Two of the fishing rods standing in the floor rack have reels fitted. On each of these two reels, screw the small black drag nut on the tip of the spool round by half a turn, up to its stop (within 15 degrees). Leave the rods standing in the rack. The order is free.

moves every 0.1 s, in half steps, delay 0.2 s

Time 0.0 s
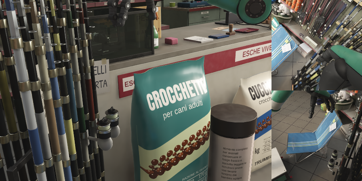C520 R501526480500600500428500430119t521486652i530630654m506630655

hold
R497510506t500506501i500494501m500494500
R493528513498502502500t500511501i500489501m500488500
R490548520497504504500t500511501i500488501m500488500
R488564528497506506500t500512500i500489500m500488500
R487576536497506507500t500512500i500489500m500488500
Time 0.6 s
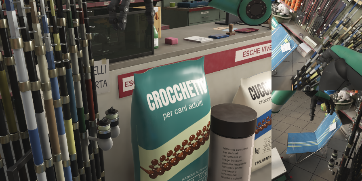C520 R499531482499600499428499431106t522495653i530621655m506622654

R486584540495506507500t500512500i500490500m500488500
R486588540495508507500t500513500i500489500m500488500
R486588542497508507500t500511500i500489500m500488500
R486586542497508507500t500510500i500489500m500488500
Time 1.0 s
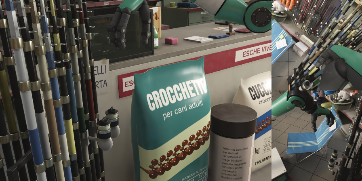C520 R496548490495600495425493435078t521509653i530607655m506607655

R486588542495508507500t500509500i500489500m500488500
R484588540495506507500t500509500i500488500m500488500
R482588539497506507500t500509500i500494500m500495500
R480586539497508507500t500508500i500494500m500495500
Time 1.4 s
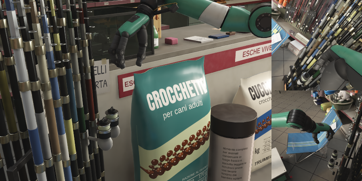C520 R493568499490599492421487439052t521521653i530594655m506592655

R478586539497508507500t500501499i500496499
R475582534497508507500t500504499i500492499m500495499
R472574529497506507500t500499500i500499500m500499500
R473560523497506507500t500504500i500498500m500499500
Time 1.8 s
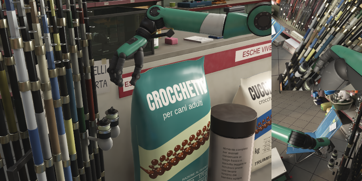C520 R488588507485598489419481444037t521528653i530585654m506586655

R474546517499506506500t500500501i500503500m500501500
R478534510499504504500t500502500i500499500m500499500
R483520505499502504500i500502500m500501500
R491510502
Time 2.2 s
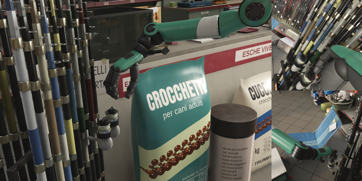C520 R482601512481597487418477448034t521530653i530584654m506585654

Rm500501500
hold
hold
Rt499505501i500505500m500504500
Rt499510499i499508501m500506501
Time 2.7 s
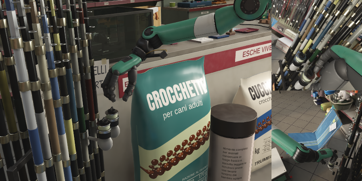C520 R481603513479597487418476449034t522531653i530585654m506585654

Rt500513497m500506501
Rt501513497i500508501m500507501
Rt502512497i500508501m500506501
Rt502510498i500508501m500506501
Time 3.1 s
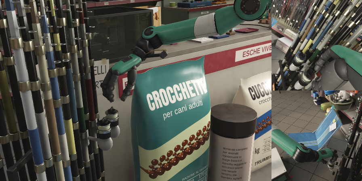C520 R481603512479597487418476449030t521542651i529593655m506591655

Rt502510497i500508500m500506500
Rt502509497i500508500m500505500
Rt501509498i500508500m500505500
Rt501508498i500508500m500505500
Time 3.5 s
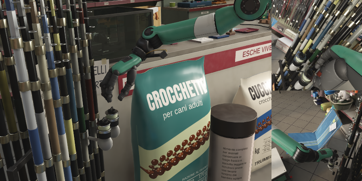C520 R481603512479597487418476449026t523554648i529603656m506599656

Rt501508498i500507500m500505500
Rt502509496i501505499m500505499
R498504498t502508497i501504499m500505499
R499524484502500500500t501505498i500503499m500505499
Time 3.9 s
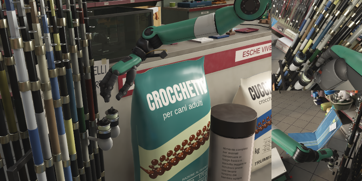C520 R481603512479597487418476449024t525564646i529613656m506605656

R499542471504500503500i500504499m500506499
R498540477505500505500m500506500
R499528494509500506500m500504500
R500520498507500503500
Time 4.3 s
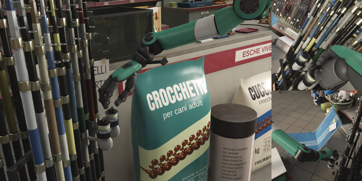C520 R480609508478597489418476448024t526570643i530617655m506612655

R500514498506500503500
R500506500
R502506498t500499500
Rt500497501
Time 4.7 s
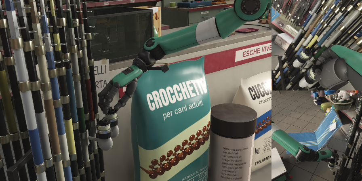C520 R480613508475597494419476447023t527573642i530618655m506614655

Rt499495501
hold
R502500500
R502498498498500498500
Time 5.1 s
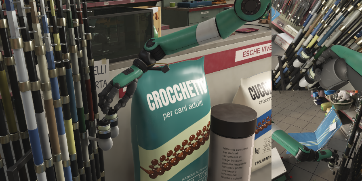C520 R480613508475597494419476447024t527572641i530618655m506614655

Rt500500501
R500500500t501503500
Rt501504500
Rt501504500
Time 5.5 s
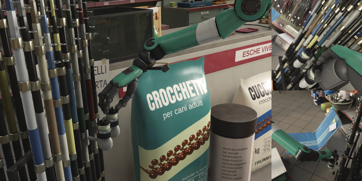C520 R480613508476597493418476447026t526570642i530618655m506614655

Rt500503500
hold
Rt499498501
Rt499496501
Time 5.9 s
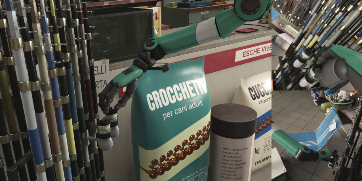C520 R480613508476597493418476447021t527574642i530618655m506614655

Ri500495500m500492499
Rt499495502i500494501m500492500
Rt499495502i500494501m500493500
Ri500495500m500494500
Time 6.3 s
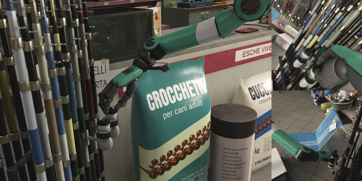C520 R480613508476597493418476447021t527572642i530615655m506610654

Rt500496501i500497500m500493499
Rt500498500
Rt500501499i500497500
Rt501504498i500498500
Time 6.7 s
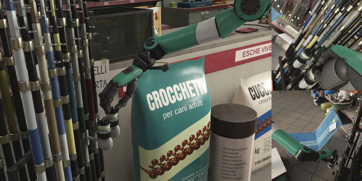C520 R480612508476597493418476447019t526569643i530610655m505605654

Rt501508497
hold
Rt500501501i500498500
hold
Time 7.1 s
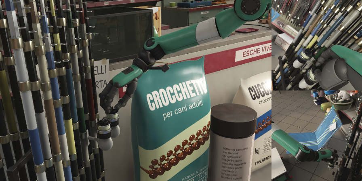C520 R480612508476597493418476447016t527571642i530610655m505604654

Rt498499501
Ri500496500
R502504498494506497500
R503506496489514494500t498499500i500495500
R503508494491522494500
R506508491497530495500
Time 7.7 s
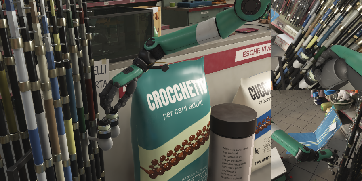C520 R480612508476597492417475449015t526571643i530609655m505604654

R507508487500534498500
R507508487500534500500
R504508489500534500500
R504508489500536498500
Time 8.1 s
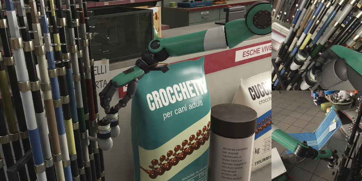C520 R481612506477597492408476469016t525570643i530608655m505604654

R503508486500538498500
R503508486502538500500
R503508486502536500500
R501506486500536498500
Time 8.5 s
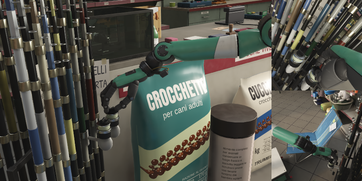C520 R481612504476597498403476495016t525570643i530608655m505604654

R498506487500536498500
R498506487500536498500
R498506489500536498500
R496506489502536498500
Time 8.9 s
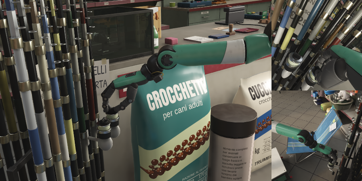C520 R481612502476597505405476522016t525570643i530608655m505604654

R496508489502536498500
R496508489500538500500
R494506491500538500500
R494506491500536498500
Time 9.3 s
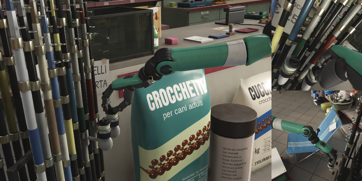C520 R480612500479597512415476546016t525570643i530608655m505604654

R494506491500534498500
R493506493500534498500
R491506492498534500500
R493506493495532503500
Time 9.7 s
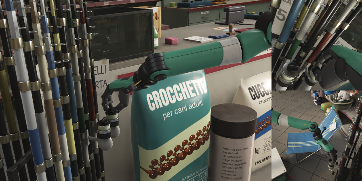C520 R479612498482597517431475568016t525570643i530608655m505604654

R499506496493524507500
R502506500492518509500
R502506500495510507500
hold
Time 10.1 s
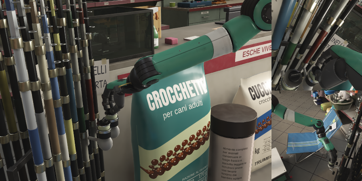C520 R477612497482597518449475582016t525570643i530608655m505604654

hold
Rt503502500i499500500
Rt505503500i500506500m500507501
Rt506505499i500508500
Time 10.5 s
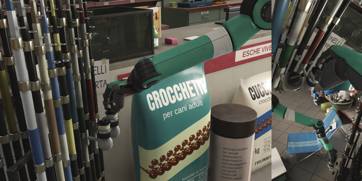C520 R477612497480596517454475585015t525570643i530607655m505604654

Rt505504498i500508499m500507500
Rt500500499i500507499m500508500
Rt497497501i500503500m500507500
Rt496496502i500500501m500507500
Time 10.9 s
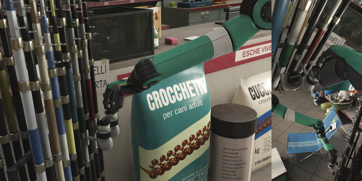C520 R477613497480596517454475585019t530574642i530615655m505611654

Rm500505500
Rm500500499
Rt498499500m500496500
Rt497498500
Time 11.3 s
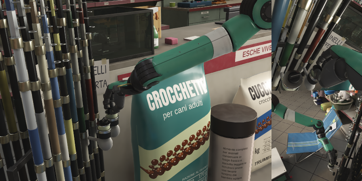C520 R477613497480597517453475585027t527571643i530617655m505619654

Rt498499500
Rt501500500
Rt502502499m500499500
R500498498t503503498
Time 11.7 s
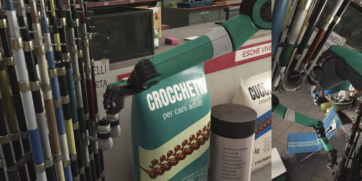C520 R477613497480597517453476585026t525570643i530617655m505615654

R498486498503500494500t501501499
R499476496506500489500t500500501
R500472500506494489500t499499501i500501499
R505478505504484491500
R509488508503476494500
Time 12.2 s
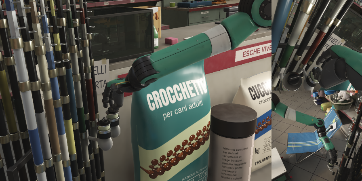C520 R477610496484597519452476585024t527572642i530617655m505615654

R511498508502468500500
R510502510500466502500
R510500510500466500500
R510498510500466500500
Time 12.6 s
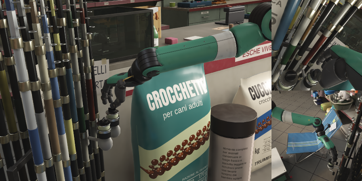C520 R478607497485597519437476574025t527571643i530618654m505615654

R510500512498466502500
R508502512500466502500
R508502512500466500500
R508500514498466500500
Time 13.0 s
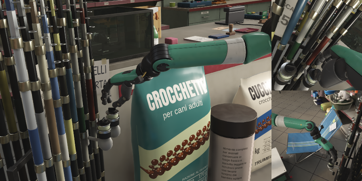C520 R481607499481597514420476555025t527571643i530618654m505615654

R505500515498466500500
R503500515500466500500
R503500515500466500500
R503500515498466500500
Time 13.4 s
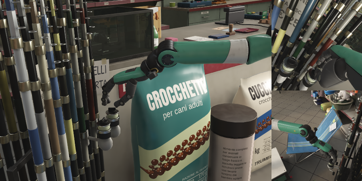C520 R482607502478597508408476532025t527571643i530618654m505615654

R501500516498466500500
R499502516500464500500
R499500516500464500500
R497500516498466500500
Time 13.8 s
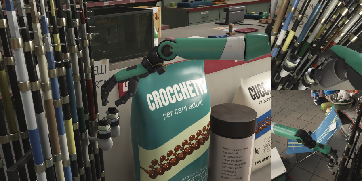C520 R482607505476597502403476507025t527571643i530618654m505615654

R497500516498466500500
R495500513498466500500
R493500513498466500500
R491500515500466498500
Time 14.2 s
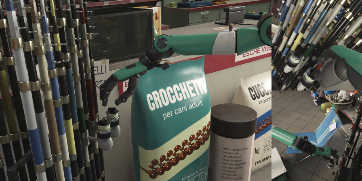C520 R482607508476597496405476481025t527571643i530618654m505615654

R493498513500466498500
R494496509502472502500
R497498507506480503500
hold
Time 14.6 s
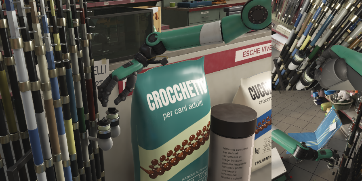C520 R480608511478597490413476456025t527571643i530618654m505615654

hold
R500500498500500500500
hold
R500502498500502500500
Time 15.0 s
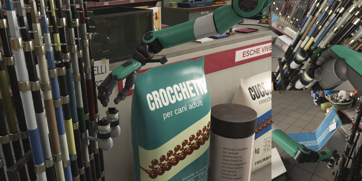C520 R480607512478597490418476448025t527571643i530618654m505615654

R507506487498512498500
R511510476494522497500
R510518480496518499500
R504522491
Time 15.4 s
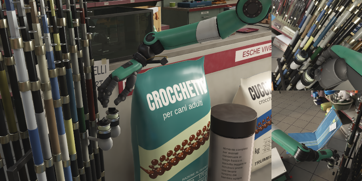C520 R481608510478597490415476454025t527571643i530618654m505615654

R500520498
R500510500500500500500
R500506500
R500502500
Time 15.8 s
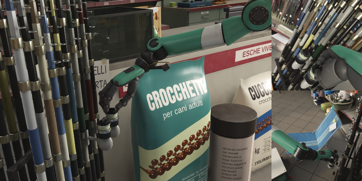C520 R481612508478597490412476459025t527571643i530618654m505615654

hold
hold
Ri500495500m501495500
Ri500492501m500494500
Rm500494500
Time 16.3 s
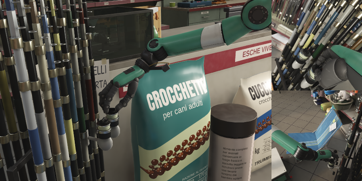C520 R481613508478597490412476459025t527571643i530618654m505615654

Ri500493500m500494500
Rt500501499i500492500m500495500
Rm500495500
Ri499492500m501495500
Rt501503498
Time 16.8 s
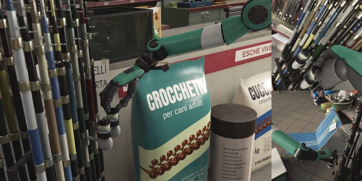C520 R481613508478597490412476459018t526570643i530610655m505606654

Rt501505497
Rt502507496i499492500
hold
hold
hold
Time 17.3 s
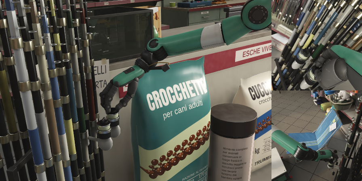C520 R481612508478597490412476459017t527570643i530609654m506605654

R503504496500508498500
R503506493500516498500
R504506491500524500500t499501500
R504506489500530500500t499502500
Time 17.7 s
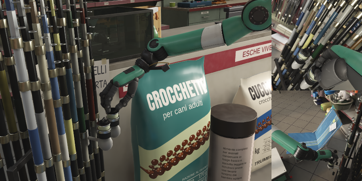C520 R481612508478597490411476461017t527570643i530609654m506605654

R504506489500534498500t499504499
R504506489500534498500t500506497
R503506486502534498500t501507496
R502506488502534498500
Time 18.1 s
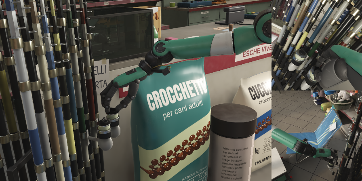C520 R482612506476597495405475481017t526569644i530608654m506605654

R500506488500534498500
R500506488500534498500
R500506488500534498500
R498506487500534498500
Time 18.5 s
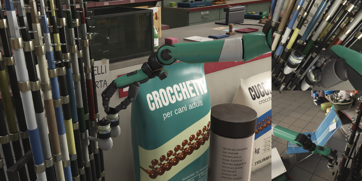C520 R482613504475597501403475506017t526570644i530609654m506606654

R496506487500534498500
R496506487500536498500
R496506489500536498500
R496504489501532496500t501501499
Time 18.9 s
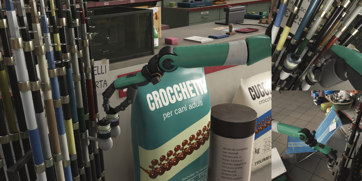C520 R481613501476597507408475531017t526570644i530609654m506606654

R496504491501526496500t501502499
R497504495500520498500
R498504498500512498500t502504498
hold
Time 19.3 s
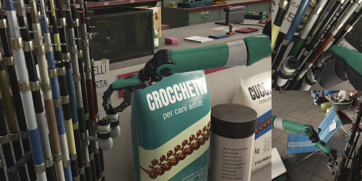C520 R480613500479597513418475552017t526569644i530608654m506605654

Rt501506497m501498500
hold
Rt499502499i500505500m500507500
Rt499504498i500508500m500508501
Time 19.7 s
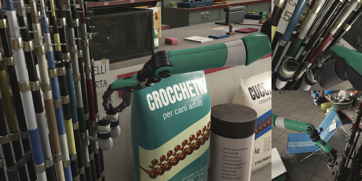C520 R480613499480597514421475556017t527569644i530608654m506605654

Rt498505497i499508499m500508500
Ri499507499m500508500
Rt499500500i499505499m500507500
Rt501498502i500501501m500505500
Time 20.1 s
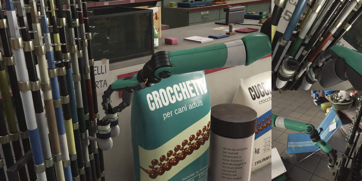C520 R480613499480597514421475556021t526573642i529616654m506613655

Rt501497502m500501500
Rt502496502i501497501m500497500
Rt502495501m500496499
Rt503494502m500496500
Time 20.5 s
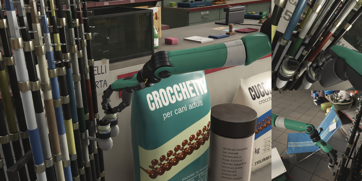C520 R480613499480597514421476556026t526573642i529619654m506619655

Rt502495501
Rt500498500
Rt498502499
Rt496506497
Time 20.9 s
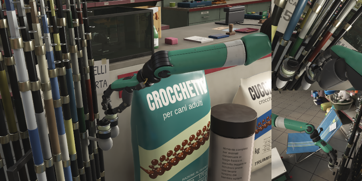C520 R480613499480597514421476556027t529569643i530617655m506614655

R500500498t495508497
R503488496t498504499
R503476496500498500500t501500501m500499499
R500472502500492500500t502497503
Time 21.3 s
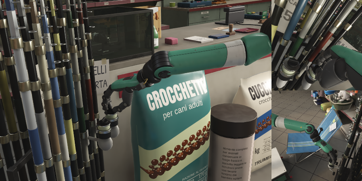C520 R481613499480597514421476556021t524574640i530617655m506614655

R501478506500486500500t502496502m500501500
R504488511500478500500t501497502
R508496514500472500500i500501500
R509500514498470500500
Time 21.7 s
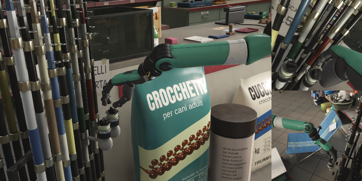C520 R481608500479597513416476549023t526572642i530617655m506614654

R508498514498468500500
R505500515500468500500
R505502517500470500500
R503500517500470500500
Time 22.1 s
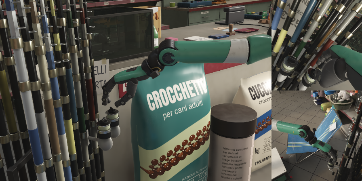C520 R483607502477597507407476528025t527571643i530618655m506615654

R503498517498468500500
R501498516498468500500
R501500516500470500500
R500500512500476500500
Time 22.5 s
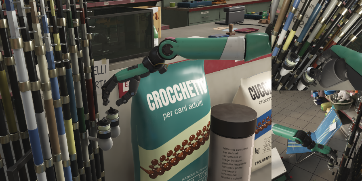C520 R483607506476597502403476505026t527571643i530618655m506615654

R498500510498482500500
R499500506498490500500
hold
R502500498500500500500
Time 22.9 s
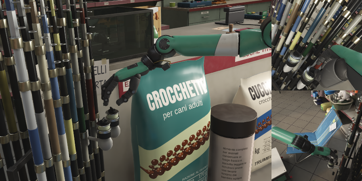C520 R483607508476597497404476489026t527571643i530618655m506615654

hold
R498502498
R494506487500502500500
R493512474500504500500
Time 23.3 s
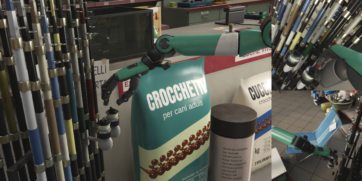C520 R483607508476597497404476488026t527571643i530618655m506615654

R496518481
R499522494
R500518500
R500512500
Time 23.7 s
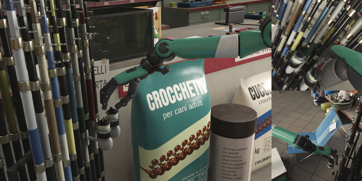C520 R482611505476597498403476490025t527571643i530618655m506615654

hold
Rt500500499
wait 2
Ri500495500m500493500
Ri500494501
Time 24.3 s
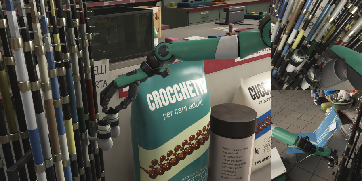C520 R482613505476597498403476490025t527571642i530618655m506615654

Ri500494501m500493500
Rt500501500i500495500m500493499
Ri500497500m500493499
Rt500503499m500493499
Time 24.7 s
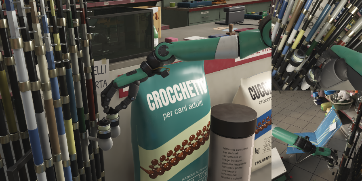C520 R482613505476597498404476490019t527571642i530612655m506608654

Ri500497500m500494500
Rt500504498
Ri501497500m501495500
Ri501497500
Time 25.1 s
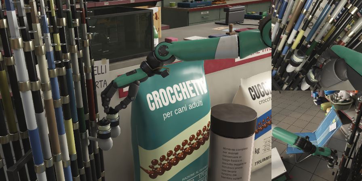C520 R482613505476597498404476490016t527571643i530610655m505605654

Rt499503498m502495500
hold
R502502498500502500500
R503504496500508498500
R501506494500516498500
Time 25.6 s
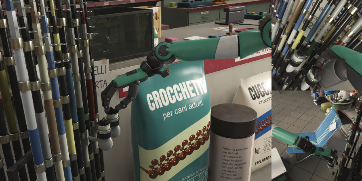C520 R482612505475597498404475490015t527572642i531609655m506605655

R502506490500524500500t501498502i498497500m499493500
R502506488500532500500i497497500
R500506488500536498500t502497502
R500508488500536498500i498497499
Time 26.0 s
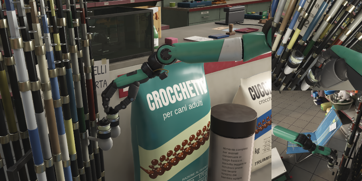C520 R482612503475597501403475504015t526572643i530608655m506605655

R500508488500536498500
R498508487500536498500t498498500i500497500
R498508487500536498500
R498508487500536498500
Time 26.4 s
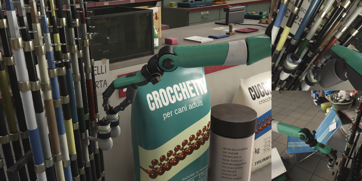C520 R481612501476597507408475531015t528570644i528607654m505603655

R498508489500536498500t499502500i502500501
R496508489501536496500t499505499
R496508489499536496500t500506498i503499500
R496508491498534498500t501507497
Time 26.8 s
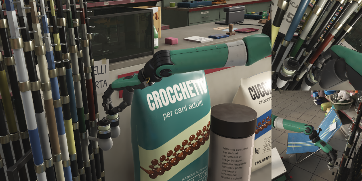C520 R480612499479597514420475554016t526569644i530608655m505603655

R495508495500528498500t501506497
R497508495500522498500t502504498i498498500m500496500
R500506498
hold
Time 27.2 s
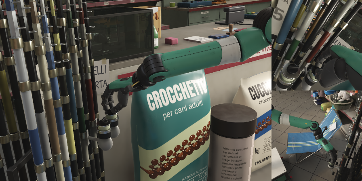C520 R479612498482597518434475571014t526573643i533609655m505604655

hold
Rt500496501i498496500
Rt501495501i499503500m500507500
Rt501495502i499506500m500508501
Rt501496501i501508500
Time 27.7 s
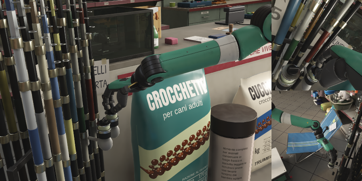C520 R479612498483597519436475573014t526572643i530609655m505604655

Rt500499500i502508499m501508500
Rt499503499m501507500
Rt499506497i501501500m501506499
Rt499508497i500498501m500503500
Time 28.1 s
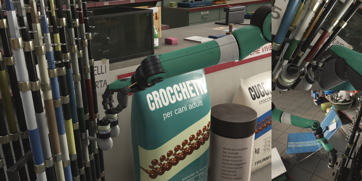C520 R479613498484597519436475573026t527568643i531616654m505612656

Rt499504499m499499500
Rt500499501i499498501m498494500
Rt500495502m499495500
Rt501494502i499500500m500497500
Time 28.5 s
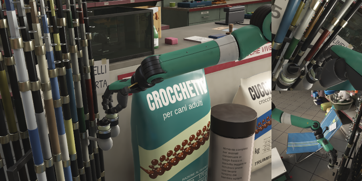C520 R479613498484597519436476573022t526575641i531617655m505618655

Rt502495502m501499500
Rt502497501m501500500
R500498500t501499500
R502488498t500502499
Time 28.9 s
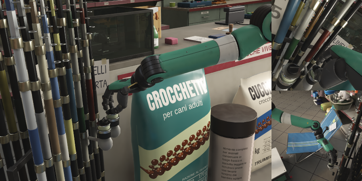C520 R479613498484597518436476573024t527570643i530617655m504613655

R503476496t499503499m500501500
R505472495500492500500t499502500
R510476492500482500500m501501499
R508482491500474500500t499499501i500501500
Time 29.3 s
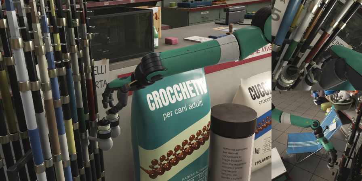C520 R479610497484597518436476573024t528571642i530617655m505613655

R502488490500468500500
R500492492500466500500m500501500
R500494492500466500500
R498498489500466500500
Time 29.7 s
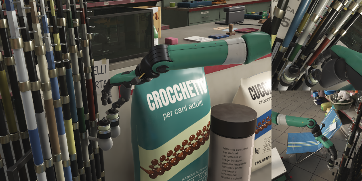C520 R480606495481597515423476560025t527571643i530618655m506614654

R498500491498466500500
R498502491498466500500
R495500493500466502500
R494502491498466500500
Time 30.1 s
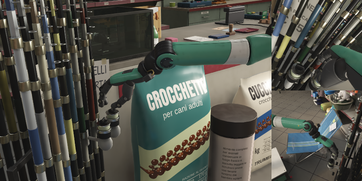C520 R480606492478597510410476537025t526571643i530618655m506615655

R493504493498466500500
R493504493498466500500
R495504493498466500500
R494504491500466500500
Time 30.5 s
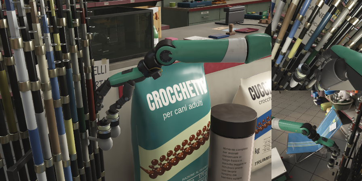C520 R478606490476597504404476512025t526571643i530618655m506615655

R493504493500466500500
R493504493498466500500
R495506493498466500500
R494504491498466500500
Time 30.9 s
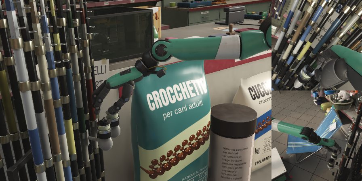C520 R477607488476597498404476487025t526571643i530618655m506615655

R494504491498468498500
R495502495500474498500
R497502495500480500500
R498512498
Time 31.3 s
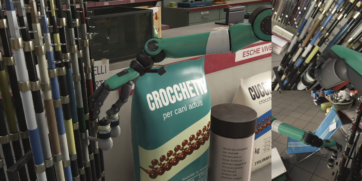C520 R476608486478597491410476463025t526571643i530618655m506615655

R500524500
R500522500
R500514500
R500508500
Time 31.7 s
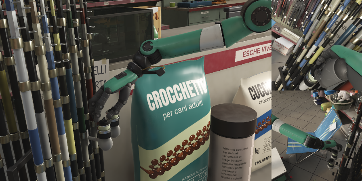C520 R475611485478597489414476455025t526571643i530618655m506615655

hold
Rt500500499
Rt500499500
Rt500498500i500497500m500493500
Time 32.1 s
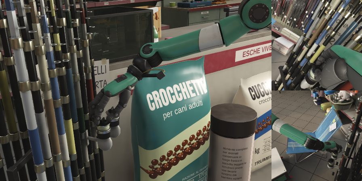C520 R475613485478597489414476455025t527571643i530618655m506615655

Rt500499500i500495501
Ri500495500m500492499
Rt500502498i500496500m500492499
Rt501504498m499493499
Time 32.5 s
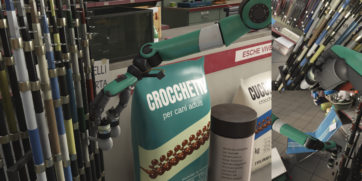C520 R475613485478597489414476455022t527570643i530614655m506610655

Rt501506497i500497500m499494500
Rt501506498
Ri499497500
Rt500505499i499496500
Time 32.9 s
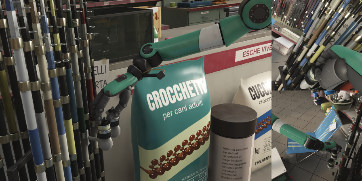C520 R475613485478597489414475455016t527572642i530611655m505605654

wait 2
Rt499494502i500496500
Rt499495501i500495500
Ri500493500
R502506498500506498500t498496501i500493500m500497500
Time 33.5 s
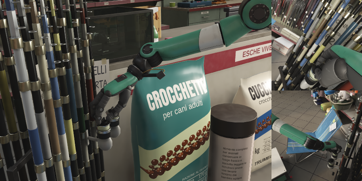C520 R475612485478597489414475455015t527572642i530611655m504604654

R503508494500514498500i500493500m500497500
R506508491500524500500t498499501i499493500m500496500
R506508489500532500500
R507508487500536498500
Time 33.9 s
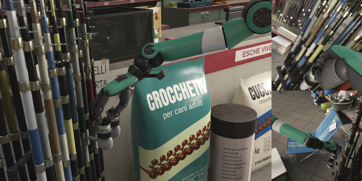C520 R475612485478597491411476462015t526569643i530607655m504602654

R505508487500536498500
R503508486502534500500
R503510486502534500500
R503510486500536498500
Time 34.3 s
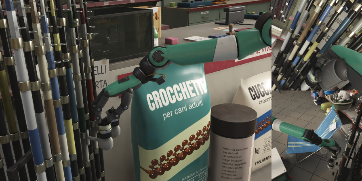C520 R476612483476597496404476487015t525569643i530606655m504602654

R501508486500536498500
R501508486500534498500
R500510488500534498500
R500510488502536498500
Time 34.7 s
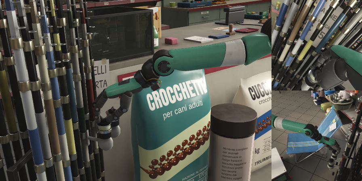C520 R476612480476597503404475513014t525569643i530606655m504602654

R498508487502536498500
R498508487500536498500
R496508489500536498500
R496508489500534498500
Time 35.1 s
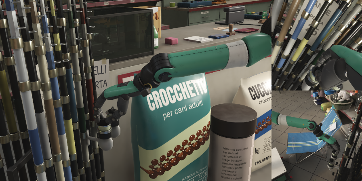C520 R475612478477597509411475538014t524569643i530606655m504602654

R496508489500534498500
R498508491500528498500
R499508496500520498500
R500508498
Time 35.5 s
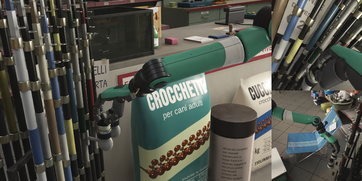C520 R474612476480597515424475560014t524569643i530606655m504602654

hold
hold
hold
Rt504503500i500508500m500507501
Rt506505500
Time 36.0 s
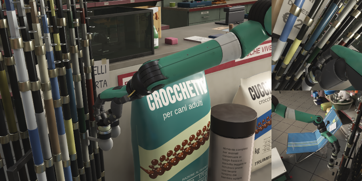C520 R473612476481597516428475564014t524569643i530606655m504602654

Rt506504499i499508499m500508500
Rt502501500i499508499m500508501
Rt498498500m501508500
Rt497497501i500502500m501508500
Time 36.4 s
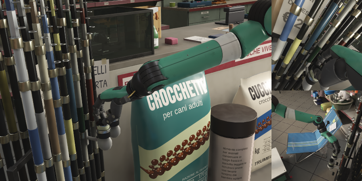C520 R474613476481597516428475564018t530573643i530614655m504609655

Rt497498500m500506499
Rt496497501i501498501m499502499
Rt496497501m499498500
Rt497496501m500496501
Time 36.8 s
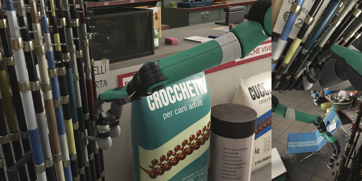C520 R474613476482597516427475564026t528572642i529619654m504618654

Ri500499500m500496500
Rt501497501m500496500
R500500500t504500500m500495500
R502488498t505502499m500494500
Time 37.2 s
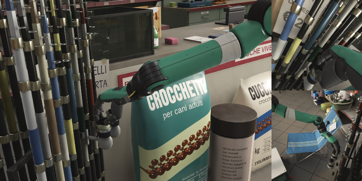C520 R474613476482597516427476564027t524570643i530617655m504616655

R502476498t505505497
R502474502500494500500t501503499m501501500
R503478507500486500500t498501500m501504500
R506486509500476500500t497499502i500501500m502504500
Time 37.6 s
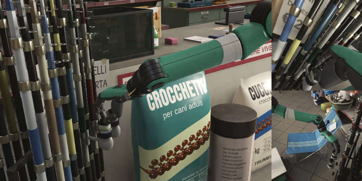C520 R474610476482597516427476564022t529571642i530617655m504610654

R508496510500468500500m501503500
R508500514500466500500t499499501
R508500514500466500500
R506500513500466500500
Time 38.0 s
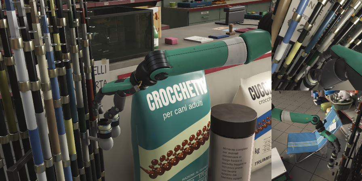C520 R475608477480597513417476551024t527572643i530618655m505614654

R506500513500466500500
R503498515498466502500
R505502517498466500500
R503500517500466500500
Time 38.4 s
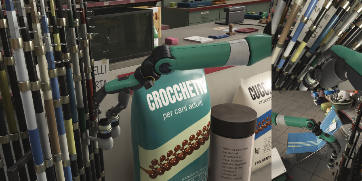C520 R476607480477597508407476527025t527571643i530618655m505615654

R501500516500466500500
R499500516498466500500
R497500516498466500500
R497500516500466500500
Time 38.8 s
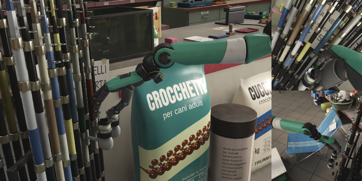C520 R477607483476597501403476502025t527571643i530618655m505615654

R497502516500466500500
R493500515498466500500
R493498515498466498500
R494498511500472498500
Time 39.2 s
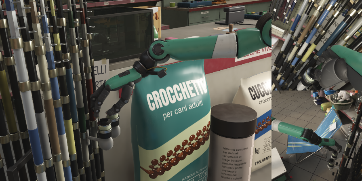C520 R476608486476597495406476476025t527571643i530618655m505615654

R497498507500480500500
hold
R500500502
hold
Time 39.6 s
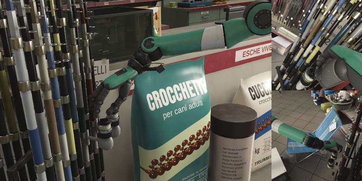C520 R475607488478597490413476457025t527571643i530618655m505615654

hold
R502506488
R504512478
R505520485
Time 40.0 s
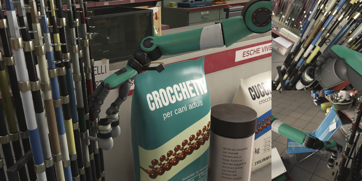C520 R475608489478597490413476456025t527571643i530618655m505615654

R501522496
R500516500
R502510500
hold
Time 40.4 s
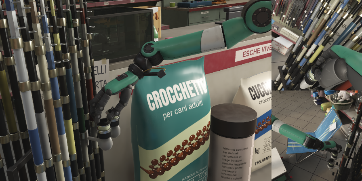C520 R476612486478597490413476456025t527571643i530618655m505615654

R500502500
hold
hold
Rt500500499i500496500m500493500
Ri500495501
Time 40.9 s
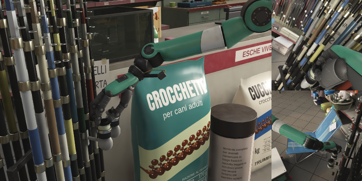C520 R476613486478597490413476456025t527571643i530618655m505615654

Ri500495501m500493500
Rt500502498i500496500m501493499
Rt501503498i500498500m501493499
Rt501505498
Rt501506498i501498500m500495500
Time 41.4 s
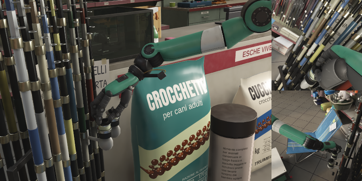C520 R476613486478597490413476456020t527570642i530613656m505608654

Rt501507497
Rt500506497
hold
hold
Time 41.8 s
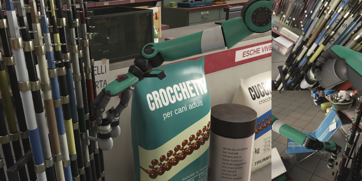C520 R476613486478597489413475456017t527573642i531613655m506606654

R500504498500506498500
R501504494500516498500
R504506491500524498500t499497502
R504506489500532498500t498496502m500497500
R505506487500534498500t498495502
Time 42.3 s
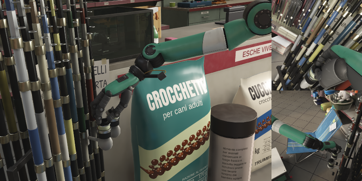C520 R476613485477597491411475461017t527573642i531613655m505607654

R505506487500534498500t499497500
R502506488500536498500t500499500
R503506486500536498500t501502499
R503506486500536500500
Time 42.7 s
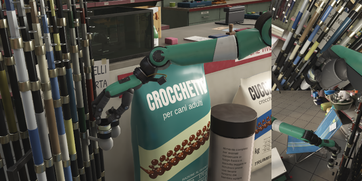C520 R476613483476597496404476484019t525569643i531611655m505606654

R500506488500536500500
R498504487500534498500
R498504487500534498500
R498504487502536498500
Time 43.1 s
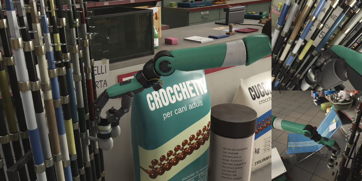C520 R477613481475597502404475511019t526569643i531611655m506606654

R496504487500536498500
R494504487500536498500
R494504489500536498500
R494504489500536498500
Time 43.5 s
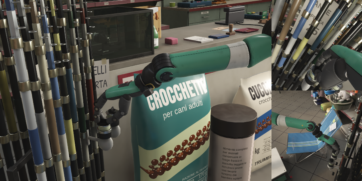C520 R476613479477597509410475536019t526569643i531611655m506606654

R496504491500534498500
R495504493500528498500
R497504495500520498500
Rt501503500
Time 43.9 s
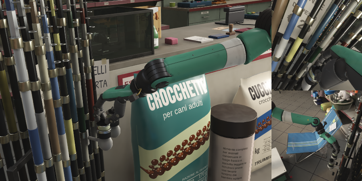C520 R475613477480597515423475558019t526570643i531611655m506606654

Rt502504499
R500504500498502498500t503506498
Rm500497500
R502504498t502505497
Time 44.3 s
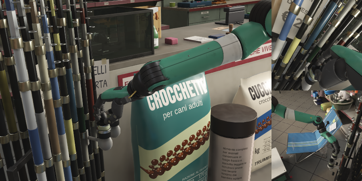C520 R474613476481597517428475564018t526571643i531612655m505606654

Rt501502498
hold
Rt498498501i500503500m500507500
Rt497498500
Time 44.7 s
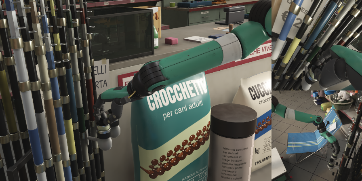C520 R474613476481597517428475565017t528572643i531613655m505606654

Rt496499500i500503500m500507501
Rt497498500i500503500m500507500
Ri500501500
Rt501499500
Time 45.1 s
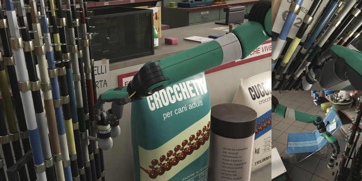C520 R474613476482597517428475565023t525572642i531616655m505613654

Rt504500500i500499500m500499500
Rt504501500i500499500m500497500
Rt504502500
Rt503502500m500498500
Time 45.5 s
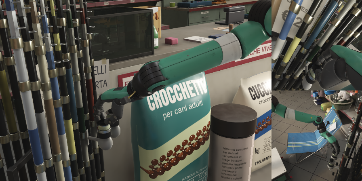C520 R474613476482597516428476565025t527572641i531617655m505616654

Rt501501500
Rt499500500i500499500
Rt496499500i500498500
R500498500t494498500m500498500
R500486498t494498501
R502476498500498500500m501498500
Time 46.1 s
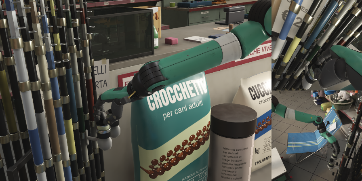C520 R474613476482597516428476565022t528573641i531616655m505614654

R502474502500492500500t500499501i499501500m501500500
R503480507500486500500t503500501i499502500m500501500
R504486509500476500500m500502501
R508496510500470500500
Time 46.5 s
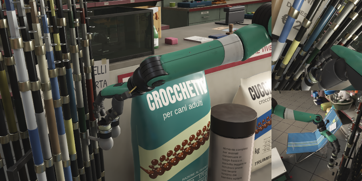C520 R475609476482597516426476563023t523571642i531615655m506613654

R510500512500468500500t501500500
R508500512500466500500i500501500
R505500515500466502500
R505500515498466502500
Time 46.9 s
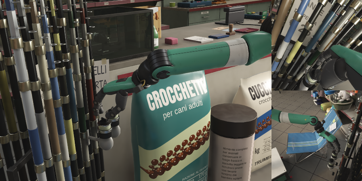C520 R476608478479597512415476546025t526571643i530617655m506615655

R505500515498468500500
R503500515500468500500
R503500515500466500500
R501500516498466500500
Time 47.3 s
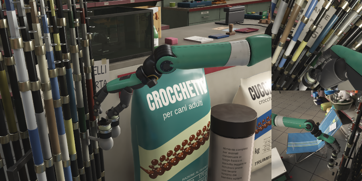C520 R477607481477597506406476523025t526571643i530618655m506615655

R499500516498466500500
R499500516500466500500
R499500516500468500500
R495500515498468500500
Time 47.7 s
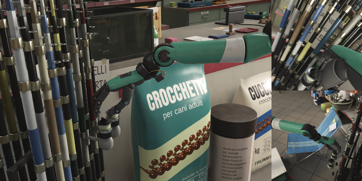C520 R477607484476597500403476497025t526571643i530618655m506615655

R495502515498466498500
R493498515500466500500
R494498511500474500500
R497498507500482500500
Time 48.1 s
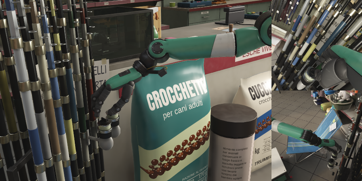C520 R477608487477597494407476473025t526571643i530618655m506615655

R499500504500490500500
hold
hold
R500498500
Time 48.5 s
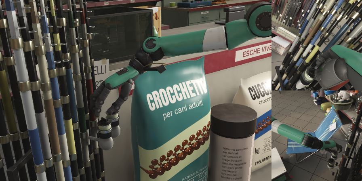C520 R476608489477597490412475459025t526571643i530618655m506615655

R498500498
R500506488500496500500
R502512480500492500500
R501520484
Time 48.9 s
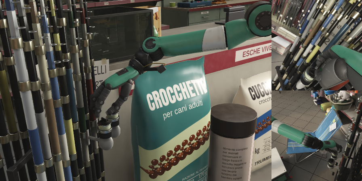C520 R476608488478597490412476459025t526571643i530618655m506615655

R499522496
R500516500
R502510500
hold
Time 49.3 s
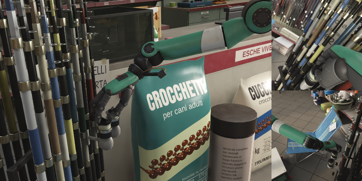C520 R476612486478597490414476456025t526571643i530618655m506615655

hold
Rt501501499
hold
Ri500497500m500492499
Ri500495500
Rt500499501m500493500
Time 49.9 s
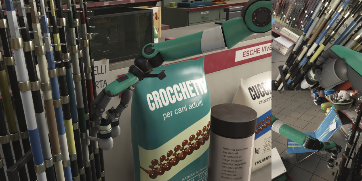C520 R476613486478597489414476456024t527572642i530618655m506614655

Ri500495500m500494500
Ri500496500m500494500
R500502500t499500500i500496500
Rt499500499i500497500
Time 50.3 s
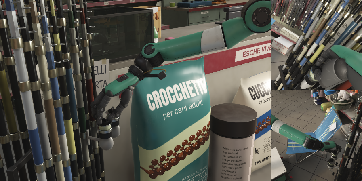C520 R476613486478597489414475456018t527571643i530612655m506607654

Ri500496500
Ri500496500
Rt499501499i500495500
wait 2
R502504498500508498500
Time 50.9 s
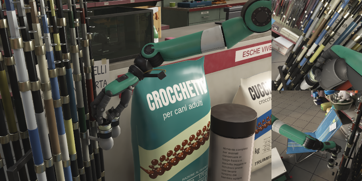C520 R476613486478597489414475456016t526571642i530608655m505606654

R505506495500516498500
R506506491500524498500t501501501i499499500
R506506489500532498500t503502502
R507506487500534500500i499498500
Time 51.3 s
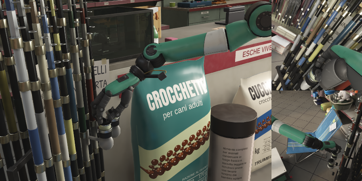C520 R476613485477597491410476464016t525571642i530607655m506606654

R505508487500534500500t504502501
R503508486500536498500t502499501i499495500
R503508486500536498500t499496501
R502508488500534498500
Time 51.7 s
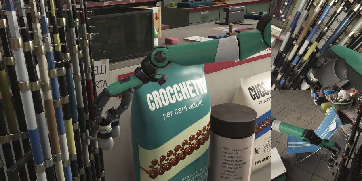C520 R477612483476597497404475488014t529573643i530609655m505606654

R502508488502534498500
R503508486502534498500t496499500i501498500
R501508486500536498500t494499500i502497501
R500506488500536498500t493499499i502496500
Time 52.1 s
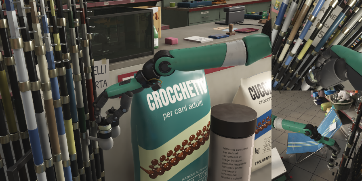C520 R476612481476597503404475514017t528570644i529608654m505605654

R500506488500536498500i501495500
R498506489500536498500t499500499i499495500
R498506489500534498500t504502499i497495500
R498506489500534498500
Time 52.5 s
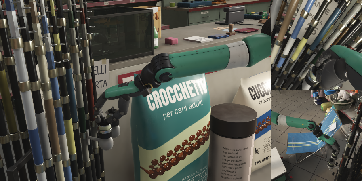C520 R476613479477597509411475539017t521569643i532607655m505606654

R496506489500534498500
R498506491500530498500t503502500i499500500
R501506496500522498500t505503500
R502506498t506504500i499501500
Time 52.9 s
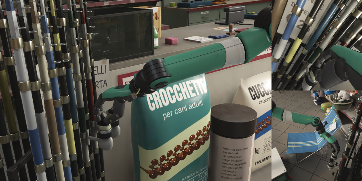C520 R474613477480597515424475560016t525570643i530606655m505606654

Ri499499500
Rt503503499i499496500
Rt500501499i499492500
Rt498499500i499494500m500498500
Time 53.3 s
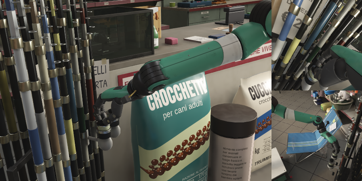C520 R474613476481597516428475565015t529573643i530610654m505605654

Rt499500500i500499500m500499500
R502504498t501500500i500502500m500501500
Rt501499500i500503500m500502500
Rt501498501i500503500m500503500
Rt500497501i500503500m500503500
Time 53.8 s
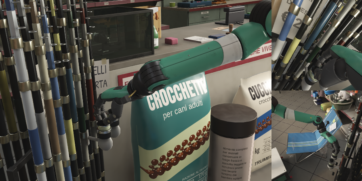C520 R474613476481597516428475565016t529572643i530610654m505605654

Rt498488503i500505500m500507500
Rt496470507i500510500m501513500
Rt493443509i500513500m501518500
Rt493432508i500511499m501517500
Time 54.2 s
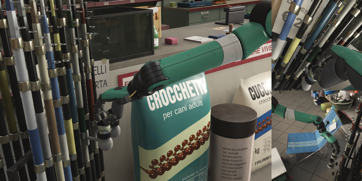C520 R474613476481597516428475565026t529567644i530616654m505611654

Rt493420500i500506499m500511500
Rt497462498
Rt499494500
R500496500t501512503
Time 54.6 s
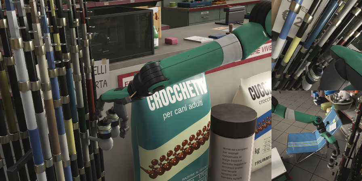C520 R475613476482597516428476565118t521490652i530627654m506630654

R500490500t501511502m500498500
R500482502m500497500
R502476502500496498500t500502500m500496500
R510470500500492498500i501500500m500496500
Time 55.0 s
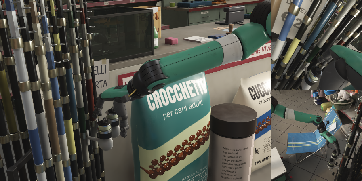C520 R475612476482597516428476565112t521497653i530629654m506629654

R523464498500488500500i500499500m500496500
R542462496500480500500i500498500m500495500
R556460495500474500500i500498500m500495500
R571462493500468500500i500500499m500495500
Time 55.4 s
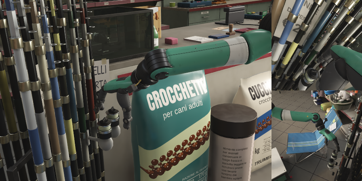C520 R478604476481597515423476559107t521498653i530625655m506625654

R581464491500466500500i500505498m500496500
R579470493500466500500i500502498
R571476493500468500500i500504498
R554484496500474500500i500499498
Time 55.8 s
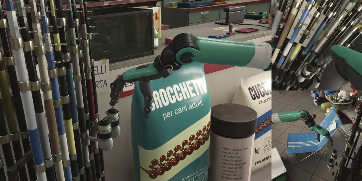C520 R494596474478597510411476538101t521498653i530620656m506619654

R537490497500482500500
R519494498
R506498499498498498500
hold
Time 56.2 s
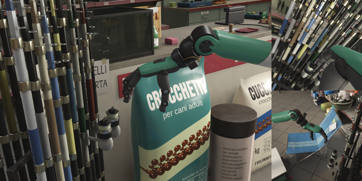C520 R505592473476597506406475522100t521498653i529618655m506618654

hold
hold
hold
hold
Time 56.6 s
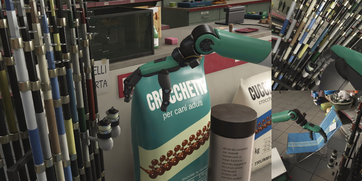C520 R505592473477597506405476522100t521498653i530619654m506618654

hold
hold
hold
hold
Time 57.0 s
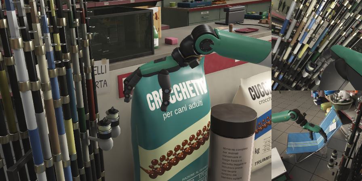C520 R505592473477597506405476522100t521498653i530619654m506618654

hold
hold
hold
hold
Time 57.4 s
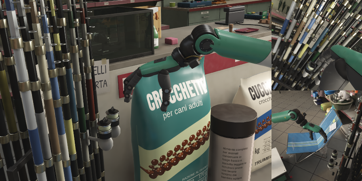C520 R505592473477597506405476522100t521498653i530619654m506618654

done
